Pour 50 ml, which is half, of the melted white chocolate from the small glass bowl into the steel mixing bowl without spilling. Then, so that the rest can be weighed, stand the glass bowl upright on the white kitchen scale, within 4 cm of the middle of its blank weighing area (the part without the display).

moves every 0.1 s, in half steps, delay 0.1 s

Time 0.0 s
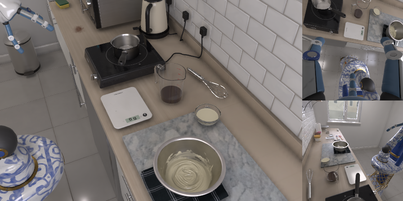C543 R399635477554583513511509401142t500418647i571541647m429541647e337620402

hold
R518506499498498500500t500506500i495497500m505497500
R547514495496494497500t500512500i490494500m510494500
R576522491496492497500t500505501i495497502m505497502
R591526489496492497500t500514503i482489504m518489504
R599530491495490495500t500500499i498499499m502499499
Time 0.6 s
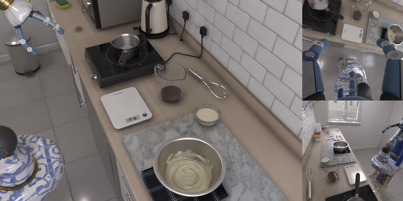C543 R411638476554583514515506401130t500427648i563536648m437536648e339619403

R603532489495490495500i502501497m498501497
R603534487495490495500t500497498i506504497m494504497
R603534487495492495500t500511501i487493501m513493501
R603536489495492493500t500503500i498499500m502499500
R603538489495490493500t500498499i503502499m497502499
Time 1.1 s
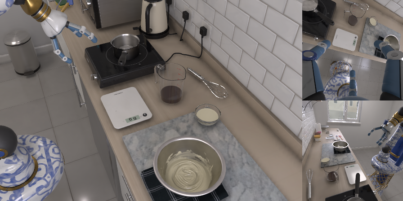C543 R435646474555582514523501403118t500432647i558533648m442533648e349616406

R601536489497490495500
R601536489497492495500
R601538489495492493500t500499500
R601540489495492493500
R601540489497492495500
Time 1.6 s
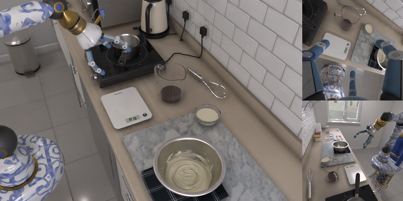C543 R464657472557581515531495405123t500430646i560535647m440535647e363613411

R601540489497492495500
R600540491495492495500
R600540491495490493500
R601542489495490493500
R599542487495492493500
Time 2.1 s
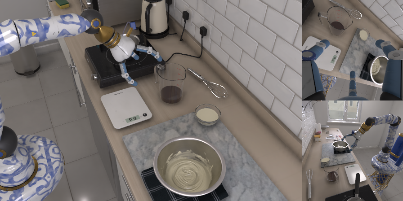C543 R491668470558580516539490408124t500430646i560535647m440535647e383614416

R599542491495492495500
R599544491495492495500
R601544489495490493500
R599544489495490493500
R599546491495490493500
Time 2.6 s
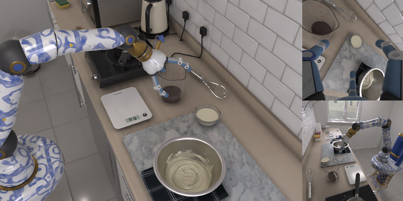C543 R517680467560579516545484412124t500430646i560535647m440535647e405621420

R597548490495490493500
R597550490493488493500
R595550490491488493500
R590552491491488491500
R584552493491486491500
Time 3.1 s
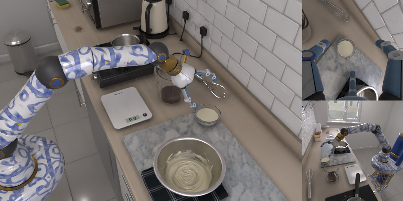C543 R542693465561577517553476419124t500430646i560535647m440535647e427636423

R566546494491484491500
R545540497491486491500
R522524499493490493500
R508510499
hold
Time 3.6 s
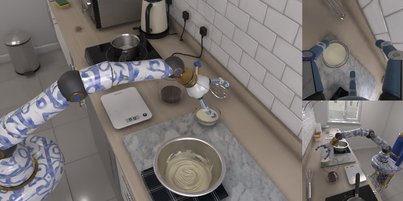C543 R554704464563575519560467427124t500430646i560535647m440535647e439650423

R500498500500500498500
hold
hold
R510506503
R521518509
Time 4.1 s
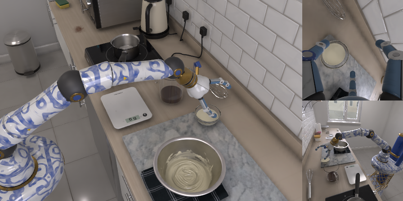C543 R555703464564574519560467427124t500430646i560535647m440535647e439650423

R530530515
R532538517
R526542514
R517544509500500498500t500502500m500499500
R508540501t500507500i495497500m505497500
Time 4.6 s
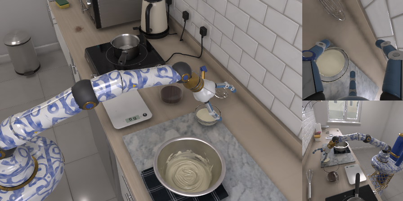C543 R562713468564575519560467427124t500430646i560535647m440535647e445663428

R502532500t500506500i491494500m509495500
R496518499i496497500m505498500
R490508498i496497500m504497500
R486500496500500502500t500501500i497499500m500499500
R481500493t500502500m500499500
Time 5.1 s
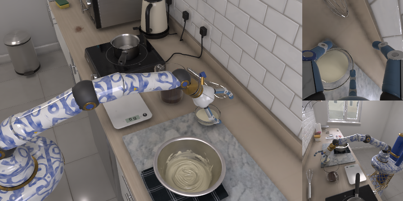C543 R561718468564574519560467427109t500436646i553530647m447531646e445663427

R473500492497500504500t500501500i497498500m504497500
R465500489497500504500t500504501i493496501m509494501
R463500490499500504500t500508501i489493500m513491500
R461498488499500506500t500509501
R463498490499500506500t500513500i491495499m511490499
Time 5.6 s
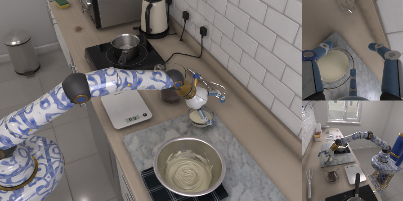C543 R553719466562576518561467428097t500438647i544525647m452531647e441654425

R467500491499500506500t500508500i498499500m507492500
R473500492t500503500i501501500m502496500
R481500495t500498500i503502500m499500500
R488492496498500502500t500498500i504502500m499500500
R494482499t500497500i504502500m498500500
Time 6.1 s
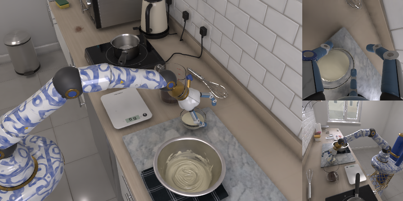C543 R546719463560578518562469428096t500438647i541524646m451532646e436647423

R496470499500500502500t500497500i504502500m498500500e496492489
R492460499502502502500t500499500i499499500m502498500
R489464494505508505500t500498500i506503500m497501500
R486472498511516508500t500492500i514508500m492503500
R488482498515522510500t500490500i516510500m489504501
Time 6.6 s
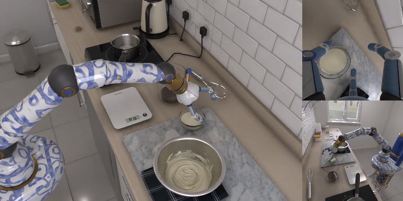C543 R544711463559579517560472425103t500434647i546526647m450532646e434643422

R488488496516526513500t500495500
R488490496518528513500t500501500m496501500
R488492496518530513500t500504500
R490494497516530513500
R490496497516530513500
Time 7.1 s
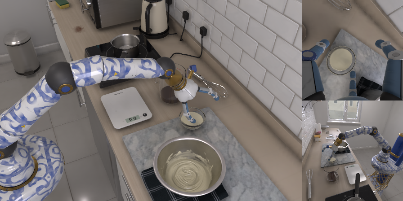C543 R541708462553583516541491409124t500430647i560535647m440535647e432642423

R490498498516528513500
R488498496516530513500
R488500496514530512500
R490498497514530512500
R488500498514530512500
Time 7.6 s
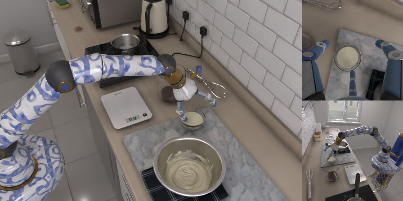C543 R538708461548587514514508401123t500430647i560535647m440535647e432642425

R488502498514530512500
R488504496513528510500
R490504497511524510500
R490506497509520507500
R490508497505516507500
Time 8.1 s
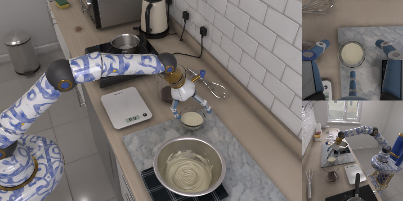C543 R535708460543590513490519402123t500430647i560535647m440535647e432642426

R492506499503510505500
hold
hold
R500502498500500502500
R502516498497500508500
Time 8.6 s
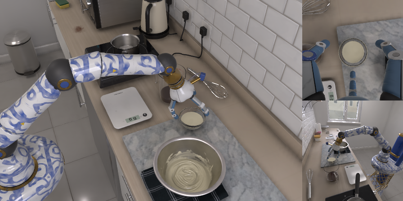C543 R533710460541591512481521404123t500430647i560535647m440535647e431642427

R504532499496500514500
R508544499495500517500
R510546500495500517500t500502500i498498500m502498500
R510544502496500512500t500508500i493496500m507495500
R510540503t500511500i490494500m510494500
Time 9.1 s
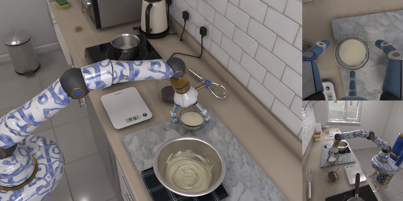C543 R535719460529595508479515403120t500432647i559534647m441534647e439652429

R506530503t500509500i496498500m504497500
R504520501t500505500i496498500m504497500
R502510500t500495500i496498500m504498500
Rt500500501i489494500m511494500
Rt500500499i499499500m501500500
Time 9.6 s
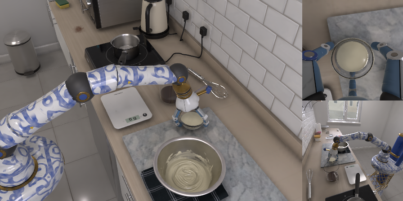C543 R536725460528596508479514403101t500441647i551529647m449529647e441657430

Rt500508500i497498500
Rt500512500i501500500
Rt500501500i497498500m503498500
Rt500503500i489493500m511494500
Rt500508500i481487498m518490499
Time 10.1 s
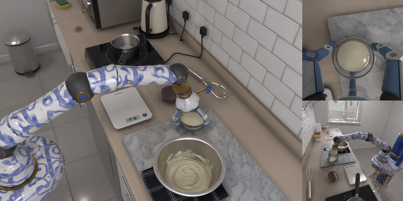C543 R536725460528596508479514403095t500445647i548528647m452528647e441657430

Rt500512499i479488497m519490498
Rt500513499i481489497m518492498
hold
hold
Rm518492498
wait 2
R500496498
Rm519493498
hold
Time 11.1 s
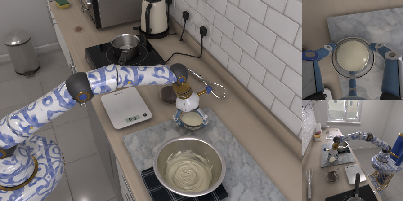C543 R536725460528596508479514403091t500445647i546527647m453526647e441657430

hold
R496480497
R493460491
R491444478
R489434466500502500500
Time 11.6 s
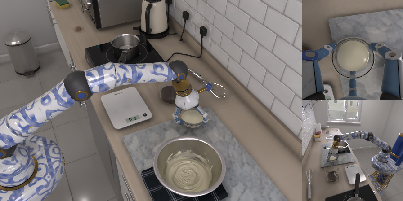C543 R536722459528596508479514403091t500446647i546527647m454527647e441655429

R488428448500504500500
R486426433500506500500
R486430419502508502500
R487438411500508502500
R490446403500510500500t501511500i482489498m519494498e485474451
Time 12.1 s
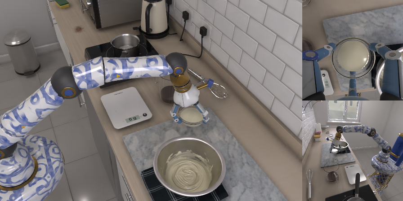C543 R533702442528596508474515405091t500446647i546527647m454527647e435645422

R491454400500510500500
R492466396506510499500
R494476396511508496500
R496488404513506496500
R498498417513506496500
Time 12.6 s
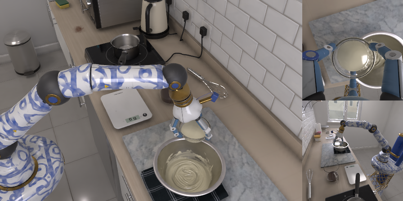C543 R531693418531595509468520407092t500446647i547527647m454528647e431639408

R499506437509504497500
R499506453
R500504474500500498500
hold
hold
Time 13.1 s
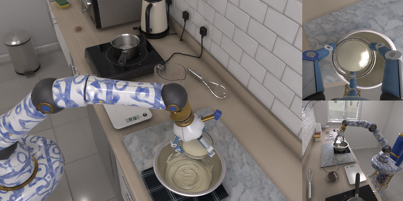C543 R532694403533593515466526410092t500446647i547527647m455528647e429638400

hold
Ri481490498m517492498
hold
R498500500504500499500
R498504500513500496500t501510499i480489497
R496510501522500491500
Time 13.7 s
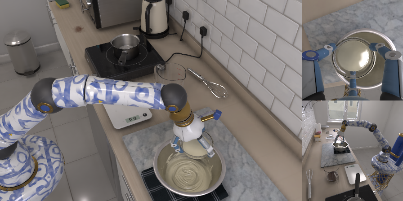C543 R531695403534593516466527410092t500446647i547527647m454528647e429638400

R494516501526500490500
R490516500530500488500
R490510500530500486500
R490502498530500486500
R492494497530500488500
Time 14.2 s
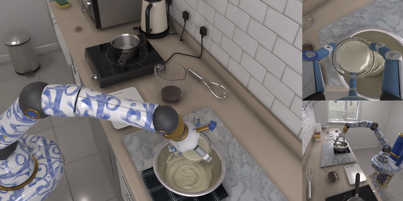C543 R530698404541585534469548418091t500446647i546527647m454528647e424635392

R495488495528500488500
R495488493526500490500
R497488493522500491500
R497492493519500493500
R497494495515500494500
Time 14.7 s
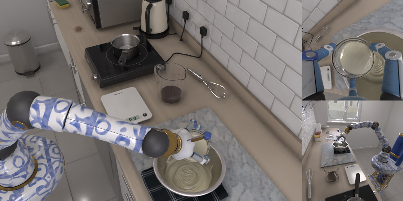C543 R529695403549568554475571434091t500446646i546527647m454528647e420635383

R496496497511498496500t501509500i481489498m517494498
R498496498507498497500
R500496498504500499500
R500498500
hold
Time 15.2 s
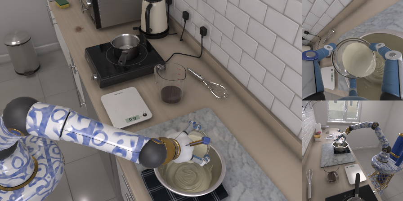C543 R529694403551561560478577441092t500446647i547527647m454528647e419636379

hold
hold
hold
hold
hold
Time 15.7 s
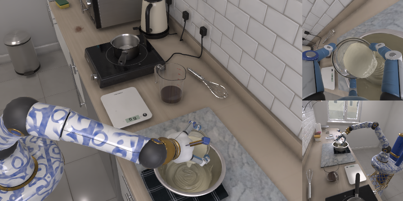C543 R529694403551561560478577441092t500446647i547527647m454528647e419636379

R498500500
hold
hold
hold
hold
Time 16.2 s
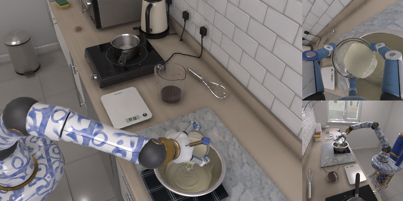C543 R529695403551561560478577441092t500446647i547527647m454528647e419636379

hold
hold
hold
hold
hold
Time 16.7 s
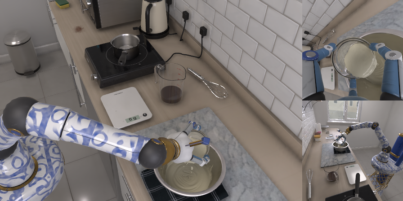C543 R529695403551561560478577441092t500446647i547527647m454528647e419636379

R500498500
hold
hold
hold
hold
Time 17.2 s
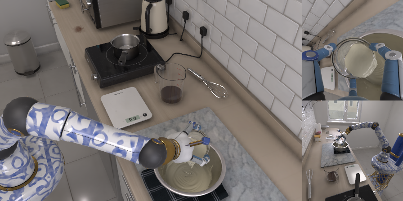C543 R529695403551561560478577441092t500446647i547527647m454528647e419636379

hold
hold
R498496500502500498500
R498494498507500495500
R499494496511500494500
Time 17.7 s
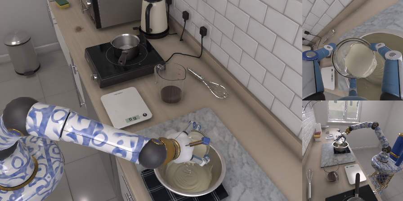C543 R529695403551561560478577441092t500446647i547527647m454528647e419636379

R497494493513498494500
R497494495513498496500
R499496496511500496500
hold
hold
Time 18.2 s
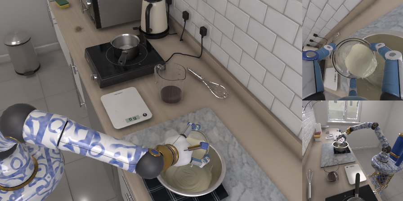C543 R528693402554552566482584449092t500446647i547527647m454528647e418637374

Rt501509500i480490498m518495498
R498498500
hold
hold
hold
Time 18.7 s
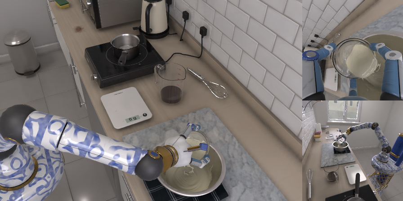C543 R528693402554551567482585450092t500447647i547528647m455529647e418637374

hold
hold
hold
hold
hold
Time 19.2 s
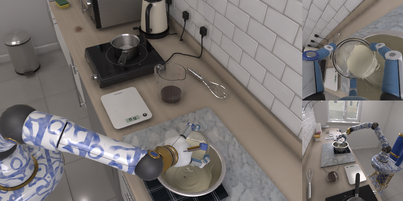C543 R528693402554551567482585450092t500447647i547528647m455529647e418637374

hold
hold
hold
hold
hold
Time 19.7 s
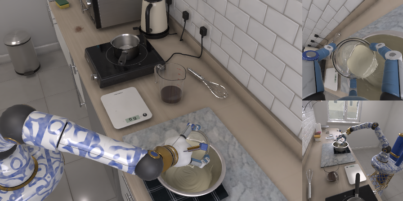C543 R528693402554551567482585450092t500447647i547528647m455529647e418637374

hold
hold
hold
R498498500504500501500
R498496500506500499500
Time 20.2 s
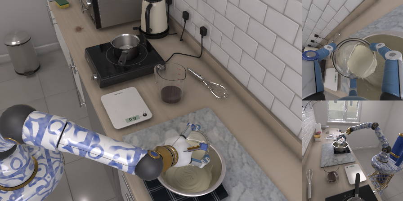C543 R528693402554551567482585450092t500447647i547528647m455529647e418637374

hold
hold
hold
hold
hold
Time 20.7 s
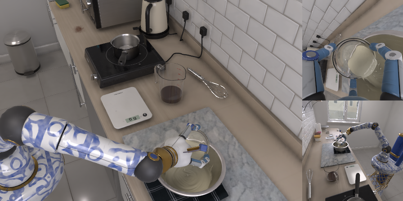C543 R528693402554549568483586452092t500447647i547528647m455529647e417638373

hold
hold
Rt501508500i480491498m517493498
hold
hold
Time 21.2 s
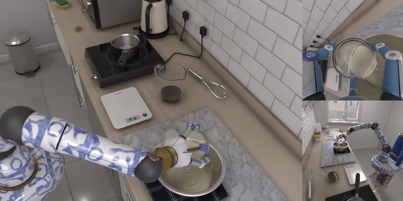C543 R528693402554549568483586452092t500447647i547528647m455529647e417638373

Rt501508499i479490497
hold
hold
hold
R498500498504500499500
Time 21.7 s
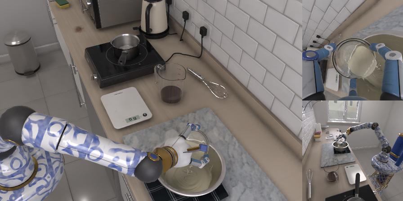C543 R528693402554549568483586452091t500447646i546528647m454529647e417638373

R499500496
R499498496502502498500
hold
hold
hold
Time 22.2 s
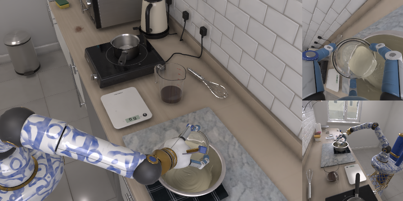C543 R528692401556547569483587454091t500447646i546528647m454529647e417638372

hold
hold
hold
Rt501508500i480490498m518494498
hold
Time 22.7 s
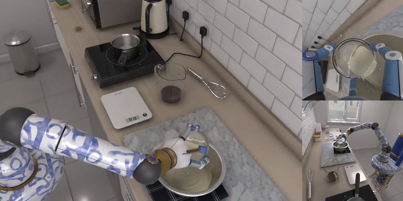C543 R528692401556547569483587454091t500447646i546528647m454529647e417638372

hold
hold
R500500500
R500502502493500503500
R501504506485500508500
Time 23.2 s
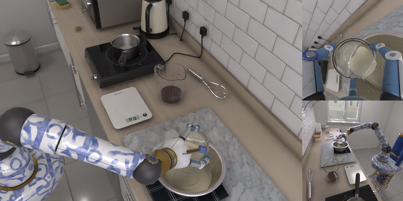C543 R528692401556547569483587454091t500447647i546528647m454529647e417638372

R502506510476500511500
R502508510472500512500
R503508509472500512500
R503508509470500512500
R505508509470500514500
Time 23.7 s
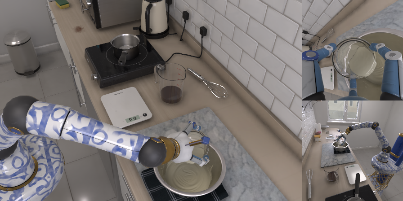C543 R529695403551564558477575438092t500447647i546528647m454529647e419635380

R503508509470500514500
R503504509470500512500
R503500507470500512500
R501494506474500510500
R501490504480500509500
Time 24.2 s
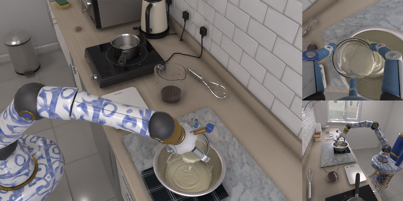C543 R529698404542582538470552420092t500447647i546528647m454529647e423634391

R500486502483500507500
R500486502483500507500
R501486504483500507500
R502486502481500507500
R500488502481500507500
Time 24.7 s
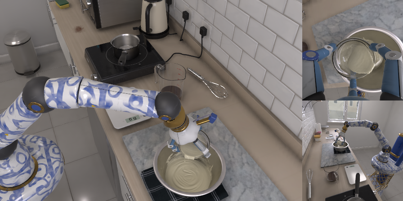C543 R529696404537590524467537413092t500447647i546528647m454529647e426635398

R500490502483500507500
R500494502485500506500
R500498502485500506500
R500498500487502504500
R500500500491500505500
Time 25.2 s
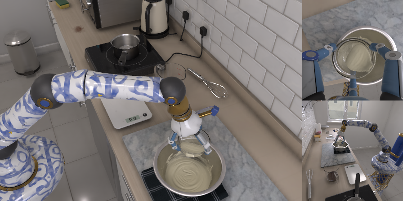C543 R529694404531595509465520408092t500447647i546528647m454529647e429637403

hold
R498500500498500500500t501508500i480489498m518495498
hold
hold
hold
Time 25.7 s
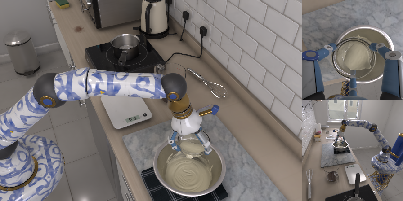C543 R529694404529596504465515408092t500446647i547528647m454529647e429638405

R500498500
hold
hold
hold
hold
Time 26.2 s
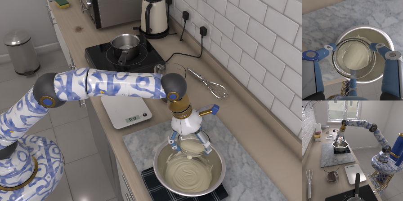C543 R529694404529596504465515408092t500446647i547527647m454529647e430638405

hold
hold
hold
hold
hold
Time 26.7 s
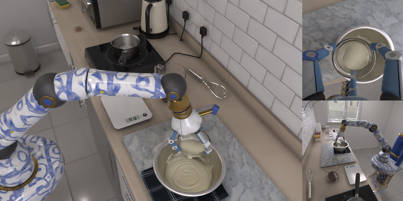C543 R529694404529596504465515408092t500446647i547527647m454529647e430638405

hold
hold
hold
hold
hold
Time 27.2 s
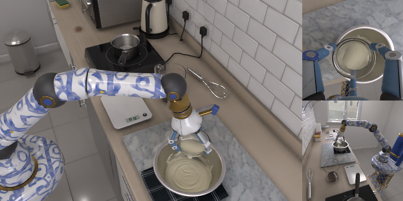C543 R529694404529596504465515408092t500446647i547527647m454529647e430638405

hold
R489494517
R477492533500498500500
R462488551500496500500
R454490562500492502500e457464514
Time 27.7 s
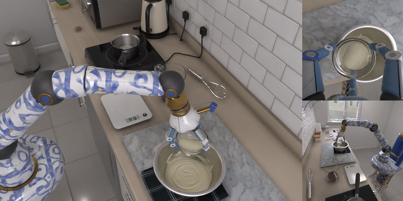C543 R528693407529596505465515408092t500446647i547527647m454529647e427635406

R446492573500486502500
R442496578500482500500
R439502584500478500500
R439506584502474502500
R439512584502470502500
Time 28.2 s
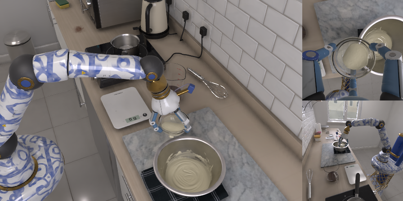C543 R514692424529595507476515404092t500446647i547527647m454529647e414625411

R441514582500470502500
R439518582500468502500
R441520580500466502500
R441522580502466500500
R441526580502466500500
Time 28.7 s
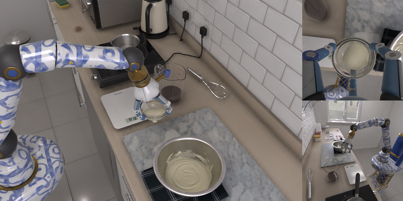C543 R496697449525596515506514401092t500446647i547527647m454529647e405621414

R443528580500464500500
R444530578500464502500
R444534578500464502500
R444536578500466502500
R446538577500470500500t501508500i479491498
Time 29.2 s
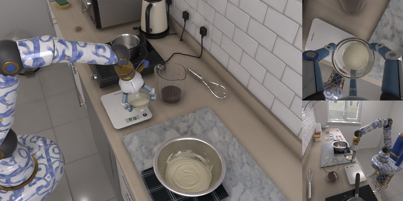C543 R481705470518596522537514408092t500446647i547527647m454529647e401619418

R446538573502474500500e510506512
R452536563502478500500
R462532553502486500500
R469528542500492500500
R479522529
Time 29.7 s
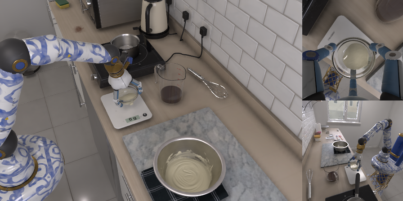C543 R467715488513596526556515419092t500447647i546528647m454529647e404621422

R487512516
hold
hold
hold
hold
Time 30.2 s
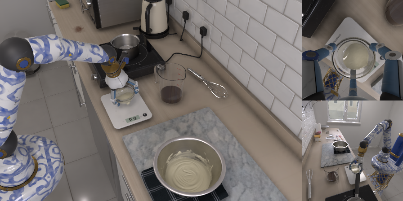C543 R464719492513596526557514419092t500447647i546528647m454529647e404622424

hold
hold
hold
hold
R500500500
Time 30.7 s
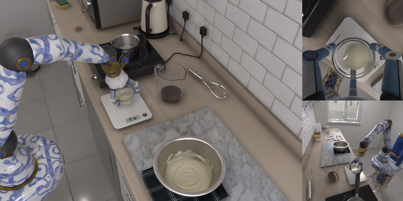C543 R464719492513596526557514419092t500447647i546528647m454529647e404622424

R500510500
R500522500
R500526498502500500500
R500522498
R500516500
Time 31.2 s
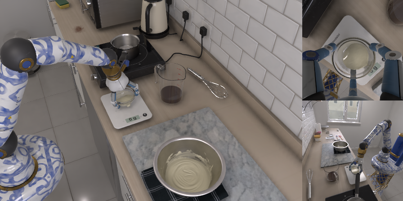C543 R464723492513596527557515419092t500447647i546528647m454529647e406623425

R498512500
hold
hold
hold
hold
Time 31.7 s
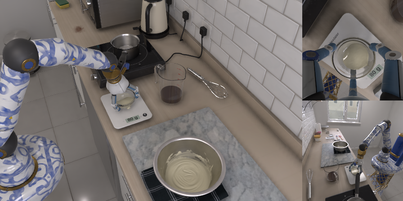C543 R464725492513595527557515420092t500447647i546528647m454529647e407623425

hold
hold
hold
hold
R500500500t501504500i489495500m509497500
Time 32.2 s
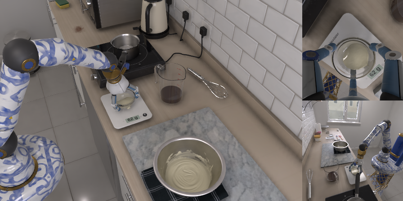C543 R464725492513595527557515420092t500447647i546528647m454529647e407623425

Rt500501500i500500501m500500501
Rt500499500i501500500m499500500
Rt500498500i501500500m499501500
Rt500498500i501500500m499501500
Rt500497500i501501500m498501500
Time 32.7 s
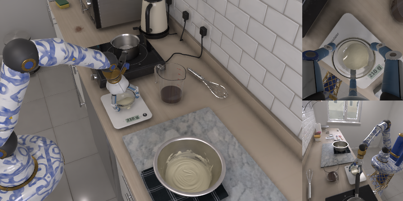C543 R464725492513595527557515420095t500445647i549529647m453529647e407623425

Rt500497500i503502500m497502500
hold
Rt500498500i501500500m498500500
hold
R500498500t500494500i504502500m495501500
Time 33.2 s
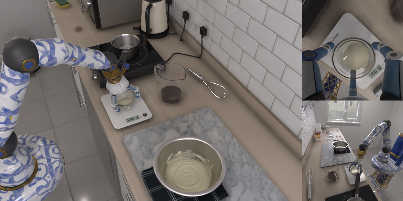C543 R464725492513595527557515420103t500441647i551530647m450531647e407623425

Rt500489500i509505500m490505500
R500496500t500489499i510505499m489505499
R500492498
R498488498t500497500
R499484496i502501500
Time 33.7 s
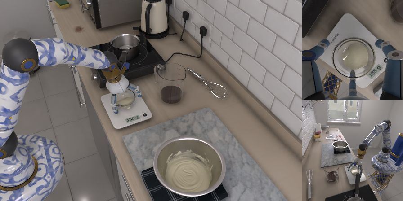C543 R464724491513595527557515420125t500429646i561535647m439535647e407623425

R497476493
R497464491
R494452489502500500500
R492440487507500497500
R492430485511500496500
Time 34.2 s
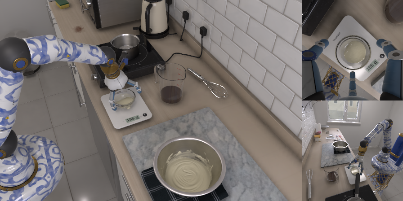C543 R464718490513595527557515420128t500428647i563536647m438536646e402620422

R491426482513500494500
R493428483513500494500
R492438485511500496500
R496452489
R497468493
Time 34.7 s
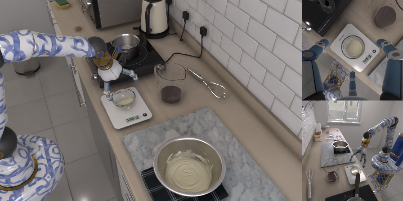C543 R461698486518591538558521422128t500428647i563536647m438536646e388615416

R499482496500500500500
hold
hold
hold
hold
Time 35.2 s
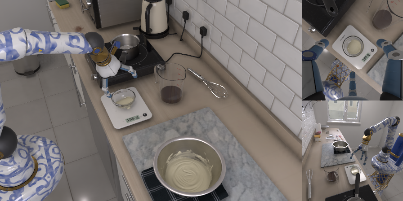C543 R461694485518591538558522422128t500428647i563536647m438536646e385615416

hold
hold
hold
hold
hold
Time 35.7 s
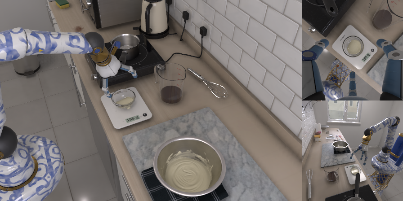C543 R461694485518591538558522422128t500428647i563536647m438536646e385615416

hold
hold
hold
hold
hold
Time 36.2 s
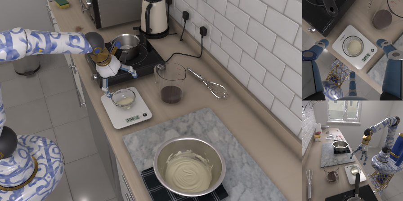C543 R461694485518591538558522422128t500428647i563536647m438536646e385615416

hold
hold
hold
hold
hold
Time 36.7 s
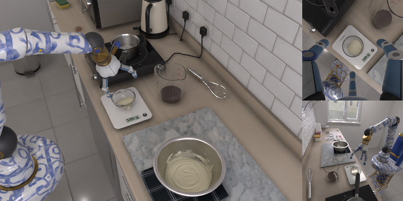C543 R461694485518591538558522422128t500428647i563536647m438536646e385615416

done
